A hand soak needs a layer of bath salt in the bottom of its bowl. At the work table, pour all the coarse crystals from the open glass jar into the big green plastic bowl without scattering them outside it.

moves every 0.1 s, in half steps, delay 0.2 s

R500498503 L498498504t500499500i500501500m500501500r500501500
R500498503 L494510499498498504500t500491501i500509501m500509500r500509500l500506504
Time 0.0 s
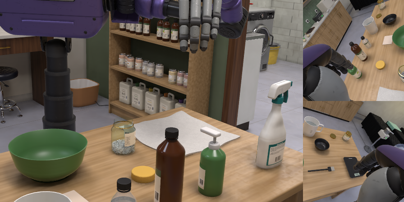C518 R356546563500600500492500400168t526482716i537682718m507683719r478684713l451681680e258505661 L532557593501600501509499600168t526519716i537317718m507317719r478316713l451319680e589555710

L485532491497498513500t500487501i500514501m500512500r500512500l500509505
L472558484495496522500t500485501i500514500m500512500r500512500e509518526
L461578478491494530500t500487500i500512500m500512500r500512500l500504502e524488558
L457584476488492533500t500494500i500505500m500512500r500512500l501509504e529470570
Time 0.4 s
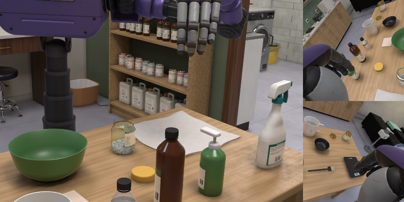C518 R355546563500600500492500400168t526481716i537682718m507683719r478684713l451681680e258505661 L529561591495600499508501600152t527507717i537330720m507327719r478327713l451326684e590556711

L458582477488492536500t500495500i500505500m500505500r500505500l501509504e521480558
L458582480486490537500i500501500r500504500l500505502
L458586480485490538500t500493500i500503500m500499500
L459584482486490540500t500499500i500501500m500503500r500502500
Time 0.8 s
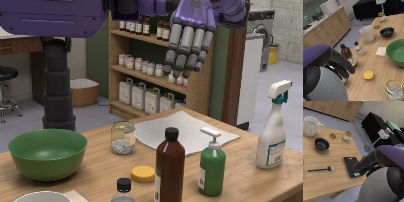C518 R355546563500600500492500400168t526482716i537682718m507683719r478684713l451681680e258505661 L520577586477597495503506600133t527498718i537339719m507339719r478338713l452336688e595550726

L462580485486488540500t500496500i500503500m500502500
L463578486488488539500t499502500i500501500m500503500
L464578488488488536500i500499500m500501500
L468570490489488534500i500499500
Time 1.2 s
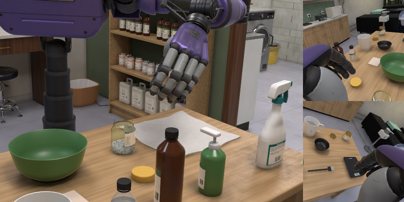C518 R355546563500600500492500400168t526482716i537682718m507683719r478684713l451681680e258505661 L509594580452587486496513599127t527494718i537341719m507340719r478340713l452337689e598546736

L472562497491490533500t500501500
L479548499492492528500
L486534501495494519500
L491520502499494511500
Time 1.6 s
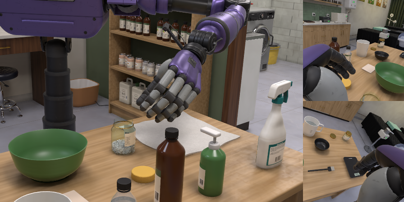C518 R355546563500600500492500400168t526482716i537682718m507683719r478684713l451681680e258505661 L499609576431569476485518597128t526495718i537341719m507341719r478340713l452337689e598548738

hold
L501500504500498500500
hold
hold
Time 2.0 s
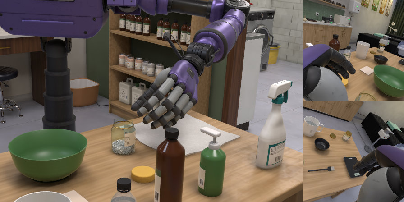C518 R355546563500600500492500400168t526482716i537682718m507683719r478684713l451681680e258505661 L497612576427563473481519596128t526495718i537341719m507341719r478340713l452337689e598551738

L488522502t500495500i500505500m500505500r500505500l500512502
L473544499
L459564497500500500500t500495500i500505500m500505500r500505500l500509501
L455568496t500495500i500505500m500505500r500505500l500506500
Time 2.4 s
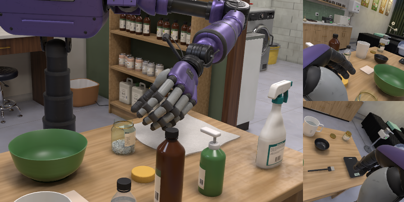C518 R355546563500600500492500400168t526482716i537682718m507683719r478684713l451681680e258505661 L496615576427563474481519596123t526492718i537344719m507343719r478343713l452345691e598552737

L456560497i500505500m500505500r500505500l500506500
L461548496t500496500i500505500m500505500r500505500l500506500
L470534498t500496500i500505500m500505500r500505500l500506500
L479524499t500495500i500505500m500505500r500505500l500506500
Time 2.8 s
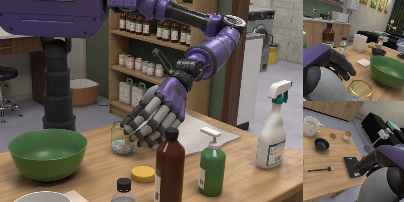C518 R355546563500600500492500400168t526482716i537682718m507683719r478684713l451681680e258505661 L488628574427563474482518597112t526487718i537350719m507349719r478348713l452354691e594570733

L491510502t500495500i500505500m500505500r500505500l500506500
Lt500495500i500505500m500505500r500505500l500506500
L501496504t500495500i500505500m500505500r500505500l500506500
Lt500495500i500505500m500505500r500505500l500506500
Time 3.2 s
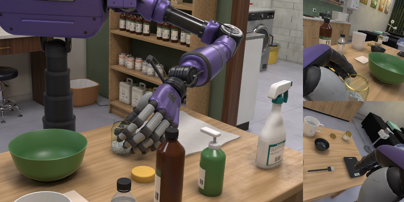C518 R355546563500600500492500400168t526482716i537682718m507683719r478684713l451681680e258505661 L483633573427563474481519596099t526481718i536356719m507356719r478355713l452363691e591580732

Lt500495500i500505500m500505500r500505500l500506500
Lt500496500i500505500m500505500r500505500l500506500
Lt500496500i500505500m500505500r500505500l500506500
Lt500495500i500505500m500505500r500505500l500505500
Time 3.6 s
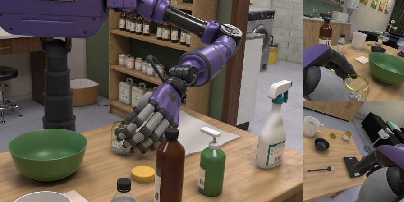C518 R355546563500600500492500400168t526482716i537682718m507683719r478684713l451681680e258505661 L483633573427563473481519596086t526475718i536363719m507362719r478362713l452371691e591580733

Lt500495500i500505500m500505500r500505500l500505500
Lt500495500i500505500m500505500r500505500l500505500
Lt499500500i500505500m500505500r500505500l500505500
Lt500501500i501500500m500505500r500505500l500505500
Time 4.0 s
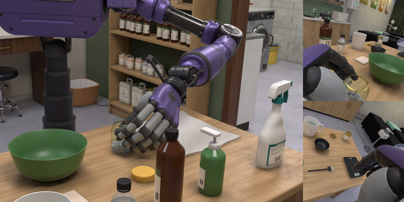C518 R355546563500600500492500400168t526482716i537682718m507683719r478684713l451681680e258505661 L483633573427563473481519596076t526471718i536368719m507368719r478367713l452377691e591580733

Lt500494500i500502500m500501500r500505500l500492500
Lt501481498i500507499m500502499
Lt502471495i499514498m500505498
Lt502470494i499515497m500508498
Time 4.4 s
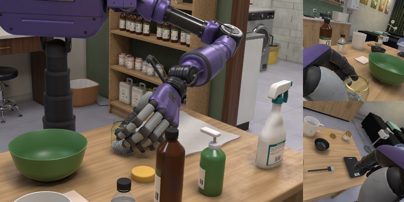C518 R355546563500600500492500400168t526482716i537682718m507683719r478684713l451681680e258505661 L483633573427563473481519596074t526471718i537370720m507372720r478374713l452380691e591580732

Lt502470494i499518497m500511498r500501500l500501500
L501496507r500502500l500502500
hold
Lm500511497
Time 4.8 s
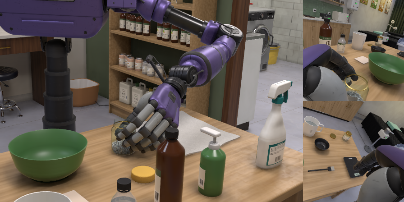C518 R355546563500600500492500400168t526482716i537682718m507683719r478684713l451681680e258505661 L483633573427563473481519596070t526466718i536370720m507371719r479376713l452372691e591580733

hold
hold
L500480503
L498460501
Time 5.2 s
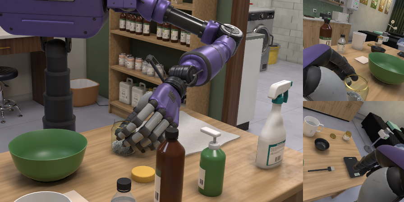C518 R355546563500600500492500400168t526482716i537682718m507683719r478684713l451681680e258505661 L483633573427563473481519596070t526466718i536370720m507371720r479377713l452374691e591580733

L495432497496500495500
L489416493494502489500e494490464
L478406479490506482500
L466408465487508477500
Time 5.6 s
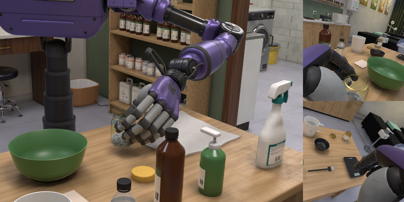C518 R355546563500600500492500400168t526482716i537682718m507683719r478684713l451681680e258505661 L482624572428564473481520596070t525466718i536371720m507371720r479378713l452374691e591577732

L454422453483508473500
L447436442482508471500
L441454434482508471500
L436466428479508471500
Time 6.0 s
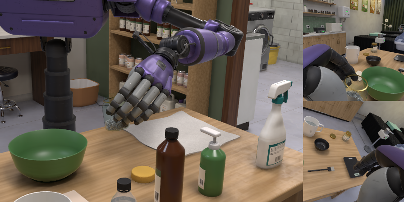C518 R355546563500600500492500400168t526482716i537682718m507683719r478684713l451681680e257505661 L476610565438573471490529595070t526467718i536371720m507371720r479378713l452374691e588577722

L434480425478508474500
L432488424478508474500
L431496422480506475500
L432500424481504477500e410530406
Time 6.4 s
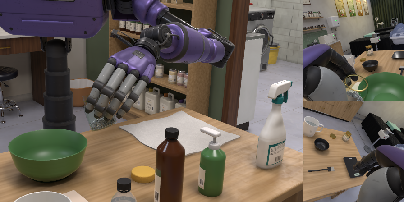C518 R355546563500600500492500400168t526482716i537682718m507683719r478684713l451681680e257505661 L463603547455583467508540591070t526467718i536371720m507371720r479378713l452374691e575585700

L437504430482504478500e414522418
L445506439482504481500e420520431
L456506453486502486500
L468506467487500490500
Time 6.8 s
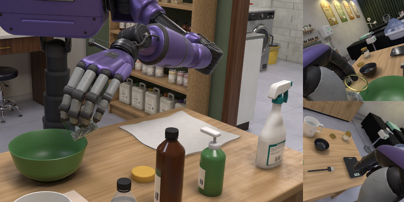C518 R355546563500600500492500400168t526482716i537682718m507683719r478684713l451681680e257505661 L450605530469587462521546586070t526467718i536371720m507371720r479378713l452374691e560588682

L483502483491500495500
hold
hold
hold
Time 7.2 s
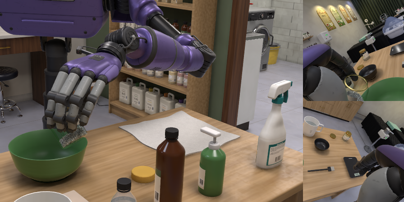C518 R355546563500600500492500400168t526482716i537682718m507683719r478684713l451681680e257505661 L445606523475587458526548584070t526467718i536371720m507371720r479378713l452374691e551589674

hold
hold
L497496503
hold
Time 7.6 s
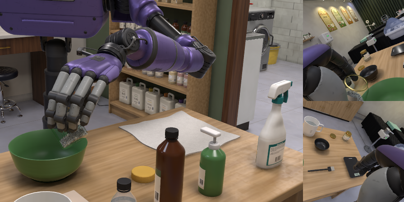C518 R355546563500600500492500400168t526482716i537682718m507683719r478684713l451681680e258505661 L445607523474586457525549583070t526467718i536371720m507371720r479378713l452374691e551590675

hold
hold
L503494500495502491500
L503492497492504484500
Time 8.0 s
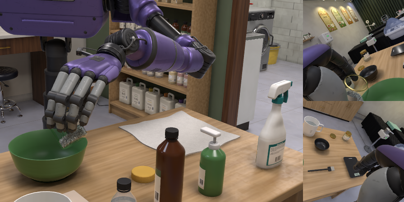C518 R355546563500600500492500400168t526482716i537682718m507683719r478684713l451681680e257505661 L445607523474586457525549583070t526467718i536371720m507371720r479378713l452374691e551590675

L505488496487508475500
L506490495486510470500
L506496495486510467500
L503500495485510469500
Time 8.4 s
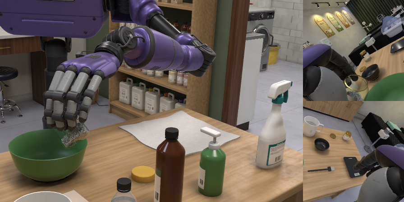C518 R355546563500600500492500400168t526482716i537682718m507683719r478684713l451681680e257505661 L446606522484586452536551578070t526467718i536371720m507371720r479378713l452374691e551588673

L502504496483510467500
L502506496483510467500
L500506497483510470500
L497508500483510470500
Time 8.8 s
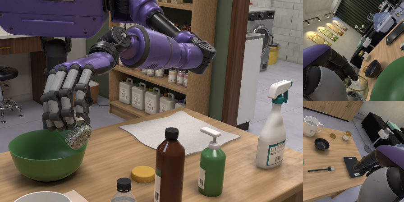C518 R355546563500600500492500400168t526482716i537682718m507683719r478684713l451681680e257505661 L449606519502582442554548570070t526467718i536371720m507371720r479378713l452374691e551585671

L496508501485510469500e485494484
L494508499485510469500e483494483
L493506501485510469500e482500484
L489506506483508470500t502469494i500518497r500501500l500501500
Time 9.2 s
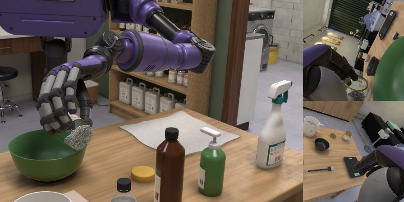C518 R355546563500600500492500400168t526482716i537682718m507683719r478684713l451681680e257505661 L449608517516572432569541560070t526467718i536371720m507371720r479378713l452374691e550584671

L486502509483508470500
L483504511483508470500
L484502508484508471500
L485504510487508472500e479500484
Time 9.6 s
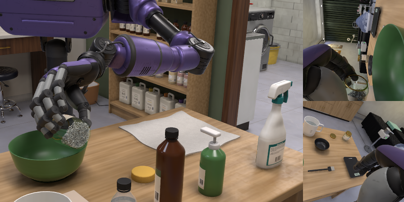C518 R355546563500600500492500400168t526482716i537682718m507683719r478684713l451681680e258505661 L447609517526557423581531550070t527467718i537371720m507371720r479378713l452375691e549585670

L485500510486506473500e479500484
L485498513487506475500
L485498513488506476500
L488496510488504479500
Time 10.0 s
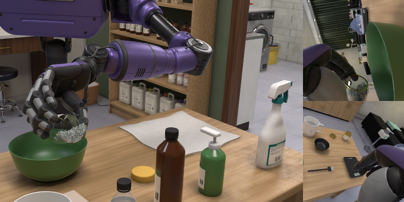C518 R355546563500600500492500400168t526482716i537682718m507683719r478684713l451681680e258505661 L445609518533542415588519543070t527466718i537371720m507371719r479378713l452375691e548586669

L489496509488504479500
L488496510489504478500
L488494510488504479500
L488492510488504479500
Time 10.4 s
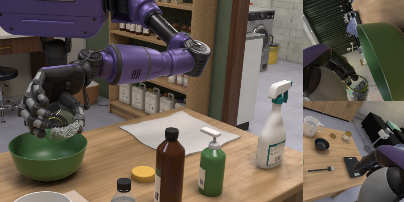C518 R355546563500600500492500400168t526482716i537682718m507683719r478684713l451681680e258505661 L442608520536528411592507539070t527466718i537371720m507371719r479378713l452375691e547587669

L489496512487504477500
L489492512487502477500
L489492512488502479500
L488490510487502477500e479502487
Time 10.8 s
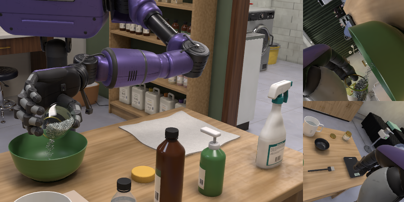C518 R355546563500600500492500400168t526482716i537682718m507683719r478684713l451681680e258505661 L440606521537513408593496537070t527466718i537371720m507371719r479378713l452375691e545588668

L489490509487502477500e481500487
L489488509487502477500e480504488
L490488510488502479500e480506488
L489488512488502479500e480504488
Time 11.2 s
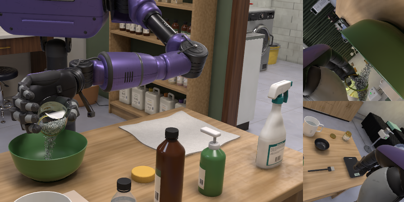C518 R355546563500600500492500400168t526482716i537682718m507683719r478684713l451681680e258505661 L438604522536499407592485536070t526466718i537371720m507371719r479378713l452375691e544588668

L490488510485500479500e480504488
L492486509485500479500
L492488509487500477500
L492484509487500477500
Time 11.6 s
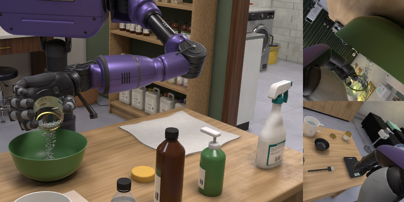C518 R355546563500600500492500400168t526482716i537682718m507683719r478684713l451681680e258505661 L435600524534483407589475537070t526466718i537371720m507371719r479378713l452375691e543588667

L492484509486498480500
L492484509486498480500
L492486506489498483500
L492488506491500486500
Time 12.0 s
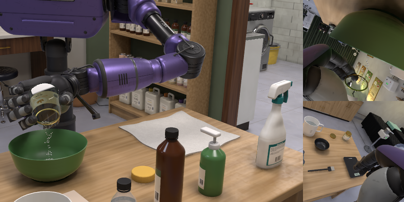C518 R355546563500600500492500400168t526482716i537682718m507683719r478684713l451681680e257505661 L433597526530468410584465541069t526466718i537371720m507371719r479378713l452375691e542588666

L497490505494500492500
L498494504
hold
hold
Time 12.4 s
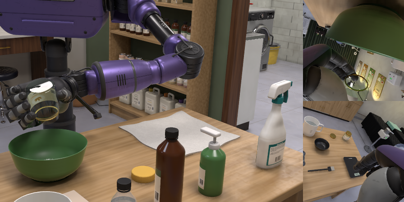C518 R355546563500600500492500400168t526482716i537682718m507683719r478684713l451681680e258505661 L432594527527458413580459544069t526466718i537371720m507371719r479378713l452375691e541589665

hold
hold
hold
hold
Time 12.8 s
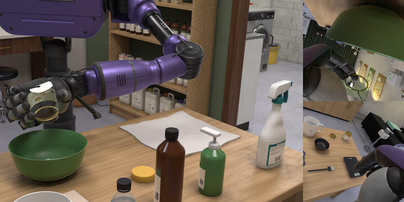C518 R355546563500600500492500400168t526482716i537682718m507683719r478684713l451681680e257505661 L432594527527459413580459544069t526466718i537371720m507371719r479378713l452375691e541589665

L501498502
L503502500504500507500
L506508498511500517500
L507512496516502523500e495500497
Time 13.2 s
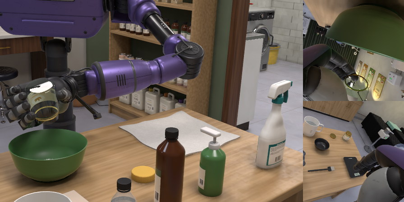C518 R355546563500600500492500400168t526482716i537682718m507683719r478684713l451681680e257505661 L432595527527459413580459544069t526466718i537371720m507371719r479378713l452375691e541589665

L512514495520502528500e497498497
L513512494520502530500e496502498
L514512491521500532500e496504498
L515512490520498530500e495502497
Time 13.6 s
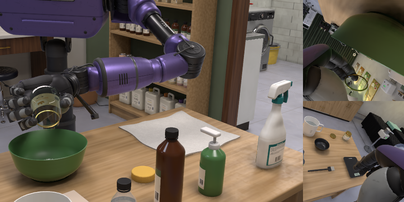C518 R355546563500600500492500400168t526482716i537682718m507683719r478684713l451681680e257505661 L434598525532473409586468540069t526466718i537371720m507371719r479378713l452375691e542588666

L516510492518498532500
L516508492518498532500
L516506492518498532500
L515504490518498532500
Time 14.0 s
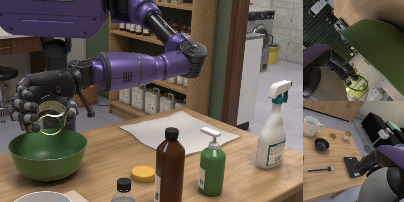C518 R355546563500600500492500400168t526482716i537682718m507683719r478684713l451681680e257505661 L437604523537499407592485537069t526466718i537371720m507371719r479378713l452375691e544588667

L515504490518496532500
L518500490517494530500
L516500492517496530500
L516496492515496531500e495494494
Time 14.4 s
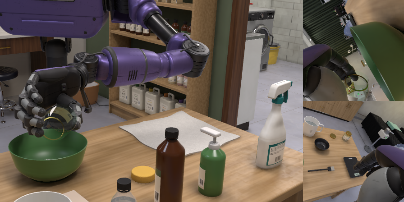C518 R355546563500600500492500400168t526482716i537682718m507683719r478684713l451681680e257505661 L441607520537521410592501538069t526466718i537371720m507371719r479378713l452375691e545587668

L519496492517494533500
L519494492518492532500
L518494493518494532500
L516490495515494531500
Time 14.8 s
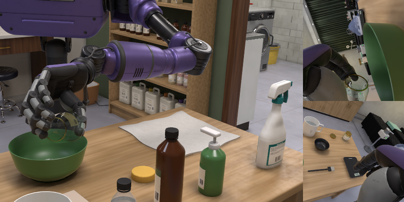C518 R355546563500600500492500400168t526482716i537682718m507683719r478684713l451681680e257505661 L445609518533542415588517543070t526466718i537371720m507371719r479378713l452375691e547585669

L517492496515492531500
L517490496515492531500
L516488497515492531500
L513486500514490530500
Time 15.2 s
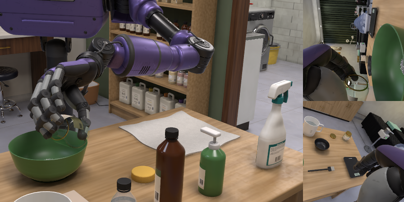C518 R355546563500600500492500400168t526482716i537682718m507683719r478684713l451681680e257505661 L447609517526558423582529550070t526467718i537371720m507371719r479378713l452375691e549584669

L508486504514490530500
L506488511515490531500
L510486515513490531500e496504498
L519486526513490531500e506504508
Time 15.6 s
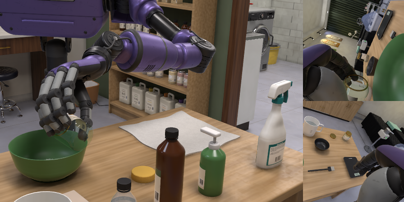C518 R355546563500600500492500400168t526482716i537682718m507683719r478684713l451681680e258505661 L449608517516572432570540559070t526467718i537371720m507371719r479378713l452375691e550584670

L526488538514490530500
L533492550515490531500
L538498556515490531500
L546502566517490530500
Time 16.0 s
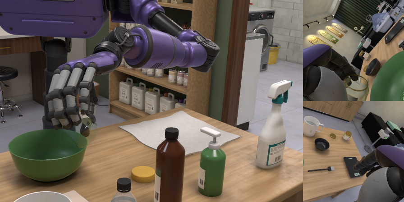C518 R355546563500600500492500400168t526482716i537682718m507683719r478684713l451681680e258505661 L452606524500582443552549570070t526467718i537371720m507371719r479378713l452375691e555584675

L550502570517490530500
L552502573517490530500
L552506573517492530500
L551512569518492529500
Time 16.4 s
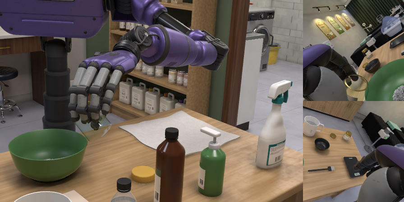C518 R355546563500600500492500400168t526482716i537682718m507683719r478684713l451681680e258505661 L461607539483585451534552578070t526467718i537371720m507371719r479378713l452375691e567586688

L549516566520492530500e540482552
L545518561520490530500
L545520559520490530500
L542524554520492530500
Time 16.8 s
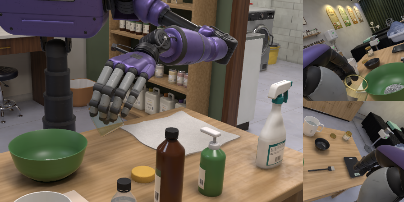C518 R355546563500600500492500400168t526482716i537682718m507683719r478684713l451681680e258505661 L469608552467584457518550584070t526467718i537371720m507371719r479378713l452375691e579583706

L539530548520492530500
L535536543518492529500
L532538539518492529500
L528542534520492530500
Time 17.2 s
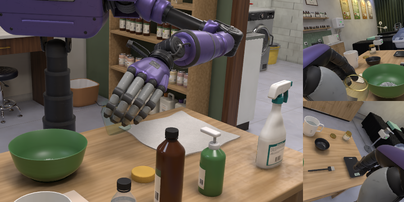C518 R355546563500600500492500400168t526482716i537682718m507683719r478684713l451681680e258505661 L477614564447577465499541591070t526467718i537371720m507371719r479378713l452375691e588578720

L525548531521492529500
L522556523519492526500
L518556519516492523500
L510550515510494512500
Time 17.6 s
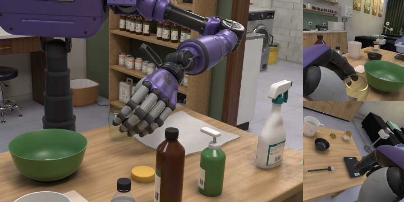C518 R355546563500600500492500400168t526482716i537682718m507683719r478684713l451681680e258505661 L481621571434569470487529595070t526467718i537371720m507371719r479378713l452375691e592574729

L503538510506498501500
L499524508503500497500
L501512504
L503504503
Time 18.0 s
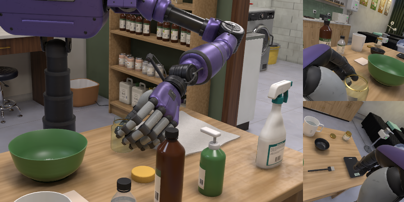C518 R355546563500600500492500400168t526481716i537682718m507683719r478684713l451681680e258505661 L483632573427563473481519596069t526467718i537371720m507371719r479378713l452375691e592576732

Lt504468494
hold
hold
Lt501484498i500509499m500505499
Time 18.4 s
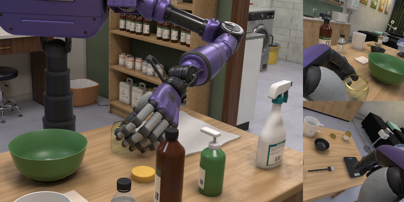C518 R355546563500600500492500400168t526482716i537682718m507683719r478684713l451681680e258505661 L483633573427563473481519596069t526466718i537371720m507371719r479378713l452375691e591577732

Lt499500500i500501500m500501500
L502496506t500502500i500499500m500499500r500498500l500498500
Lt500502500i500497500m500497500r500497500l500497500
L504498505t500503500i500496500m500496500r500495500l500495500
L507496505t500507500i500493500m500493500r500488500l500488500
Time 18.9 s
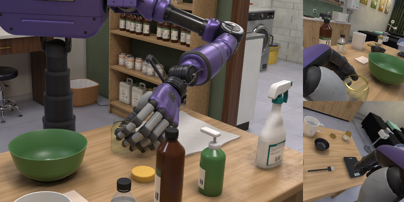C518 R355546563500600500492500400168t526482716i537682718m507683719r478684713l451681680e258505661 L483633573427563473481519596073t526469718i537369720m507370720r479378713l452375691e591577732

L514488507t500514500i500486500m500486500r500482500l501483500
L520480509t500519500i500480500m500480500r500479501l501478501
L530468512t500519499i500481499m500480499r500478500l500480499
L540454514r500483500
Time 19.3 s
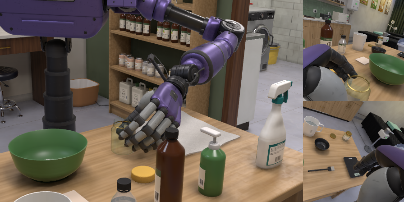C518 R355546563500600500492500400168t526482716i537682718m507683719r478684713l451681680e258505661 L485632574427563473481519596097t526480718i537357720m507358720r478361713l453357691e592575732

L548438515t500505500l499492497
L551430515i500499500
L548422515
L544418513l500501501
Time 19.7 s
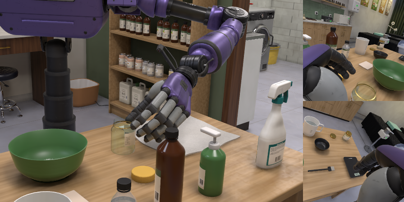C518 R355546563500600500492500400168t526482716i537682718m507683719r478684713l451681680e258505661 L494621575427563473481519596128t526495718i537341719m507341719r478341713l452339689e596560735

L540418511l500500501
L536420512
L529432510
L522446508
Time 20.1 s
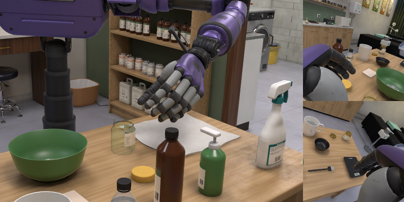C518 R355546563500600500492500400168t526482716i537682718m507683719r478684713l451681680e258505661 L503605577428563473480519596128t526495718i537341719m507341719r478341713l451338689e599542740

L512470505
hold
L501498504
hold
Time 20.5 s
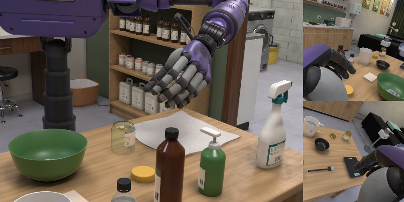C518 R355546563500600500492500400168t526482716i537682718m507683719r478684713l451681680e258505661 L507596578428564473481519596128t526495718i537341719m507341719r478341713l452339689e599534744

hold
hold
hold
hold
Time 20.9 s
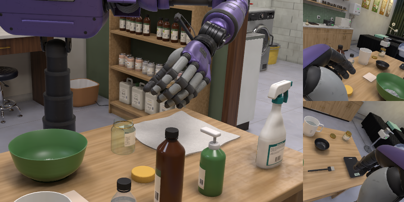C518 R355546563500600500492500400168t526482716i537682718m507683719r478684713l451681680e258505661 L507596578428563473481519596128t526495718i537341719m507341719r478341713l452339689e599534744

hold
hold
hold
hold
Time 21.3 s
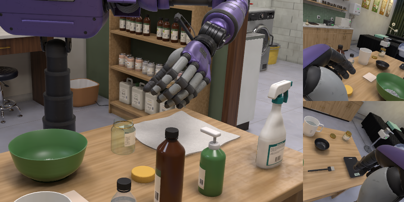C518 R355546563500600500492500400168t526482716i537682718m507683719r478684713l451681680e258505661 L507596578427563473481519596128t526495718i537341719m507341719r478341713l452339689e599534744

hold
hold
hold
hold
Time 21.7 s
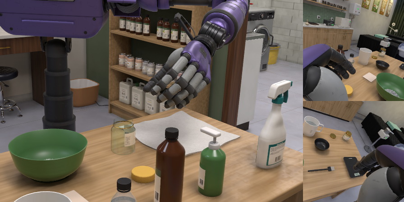C518 R355546563500600500492500400168t526482716i537682718m507683719r478684713l451681680e258505661 L507596578427563473481519596128t526495718i537341719m507341719r478341713l452339689e599534744

done
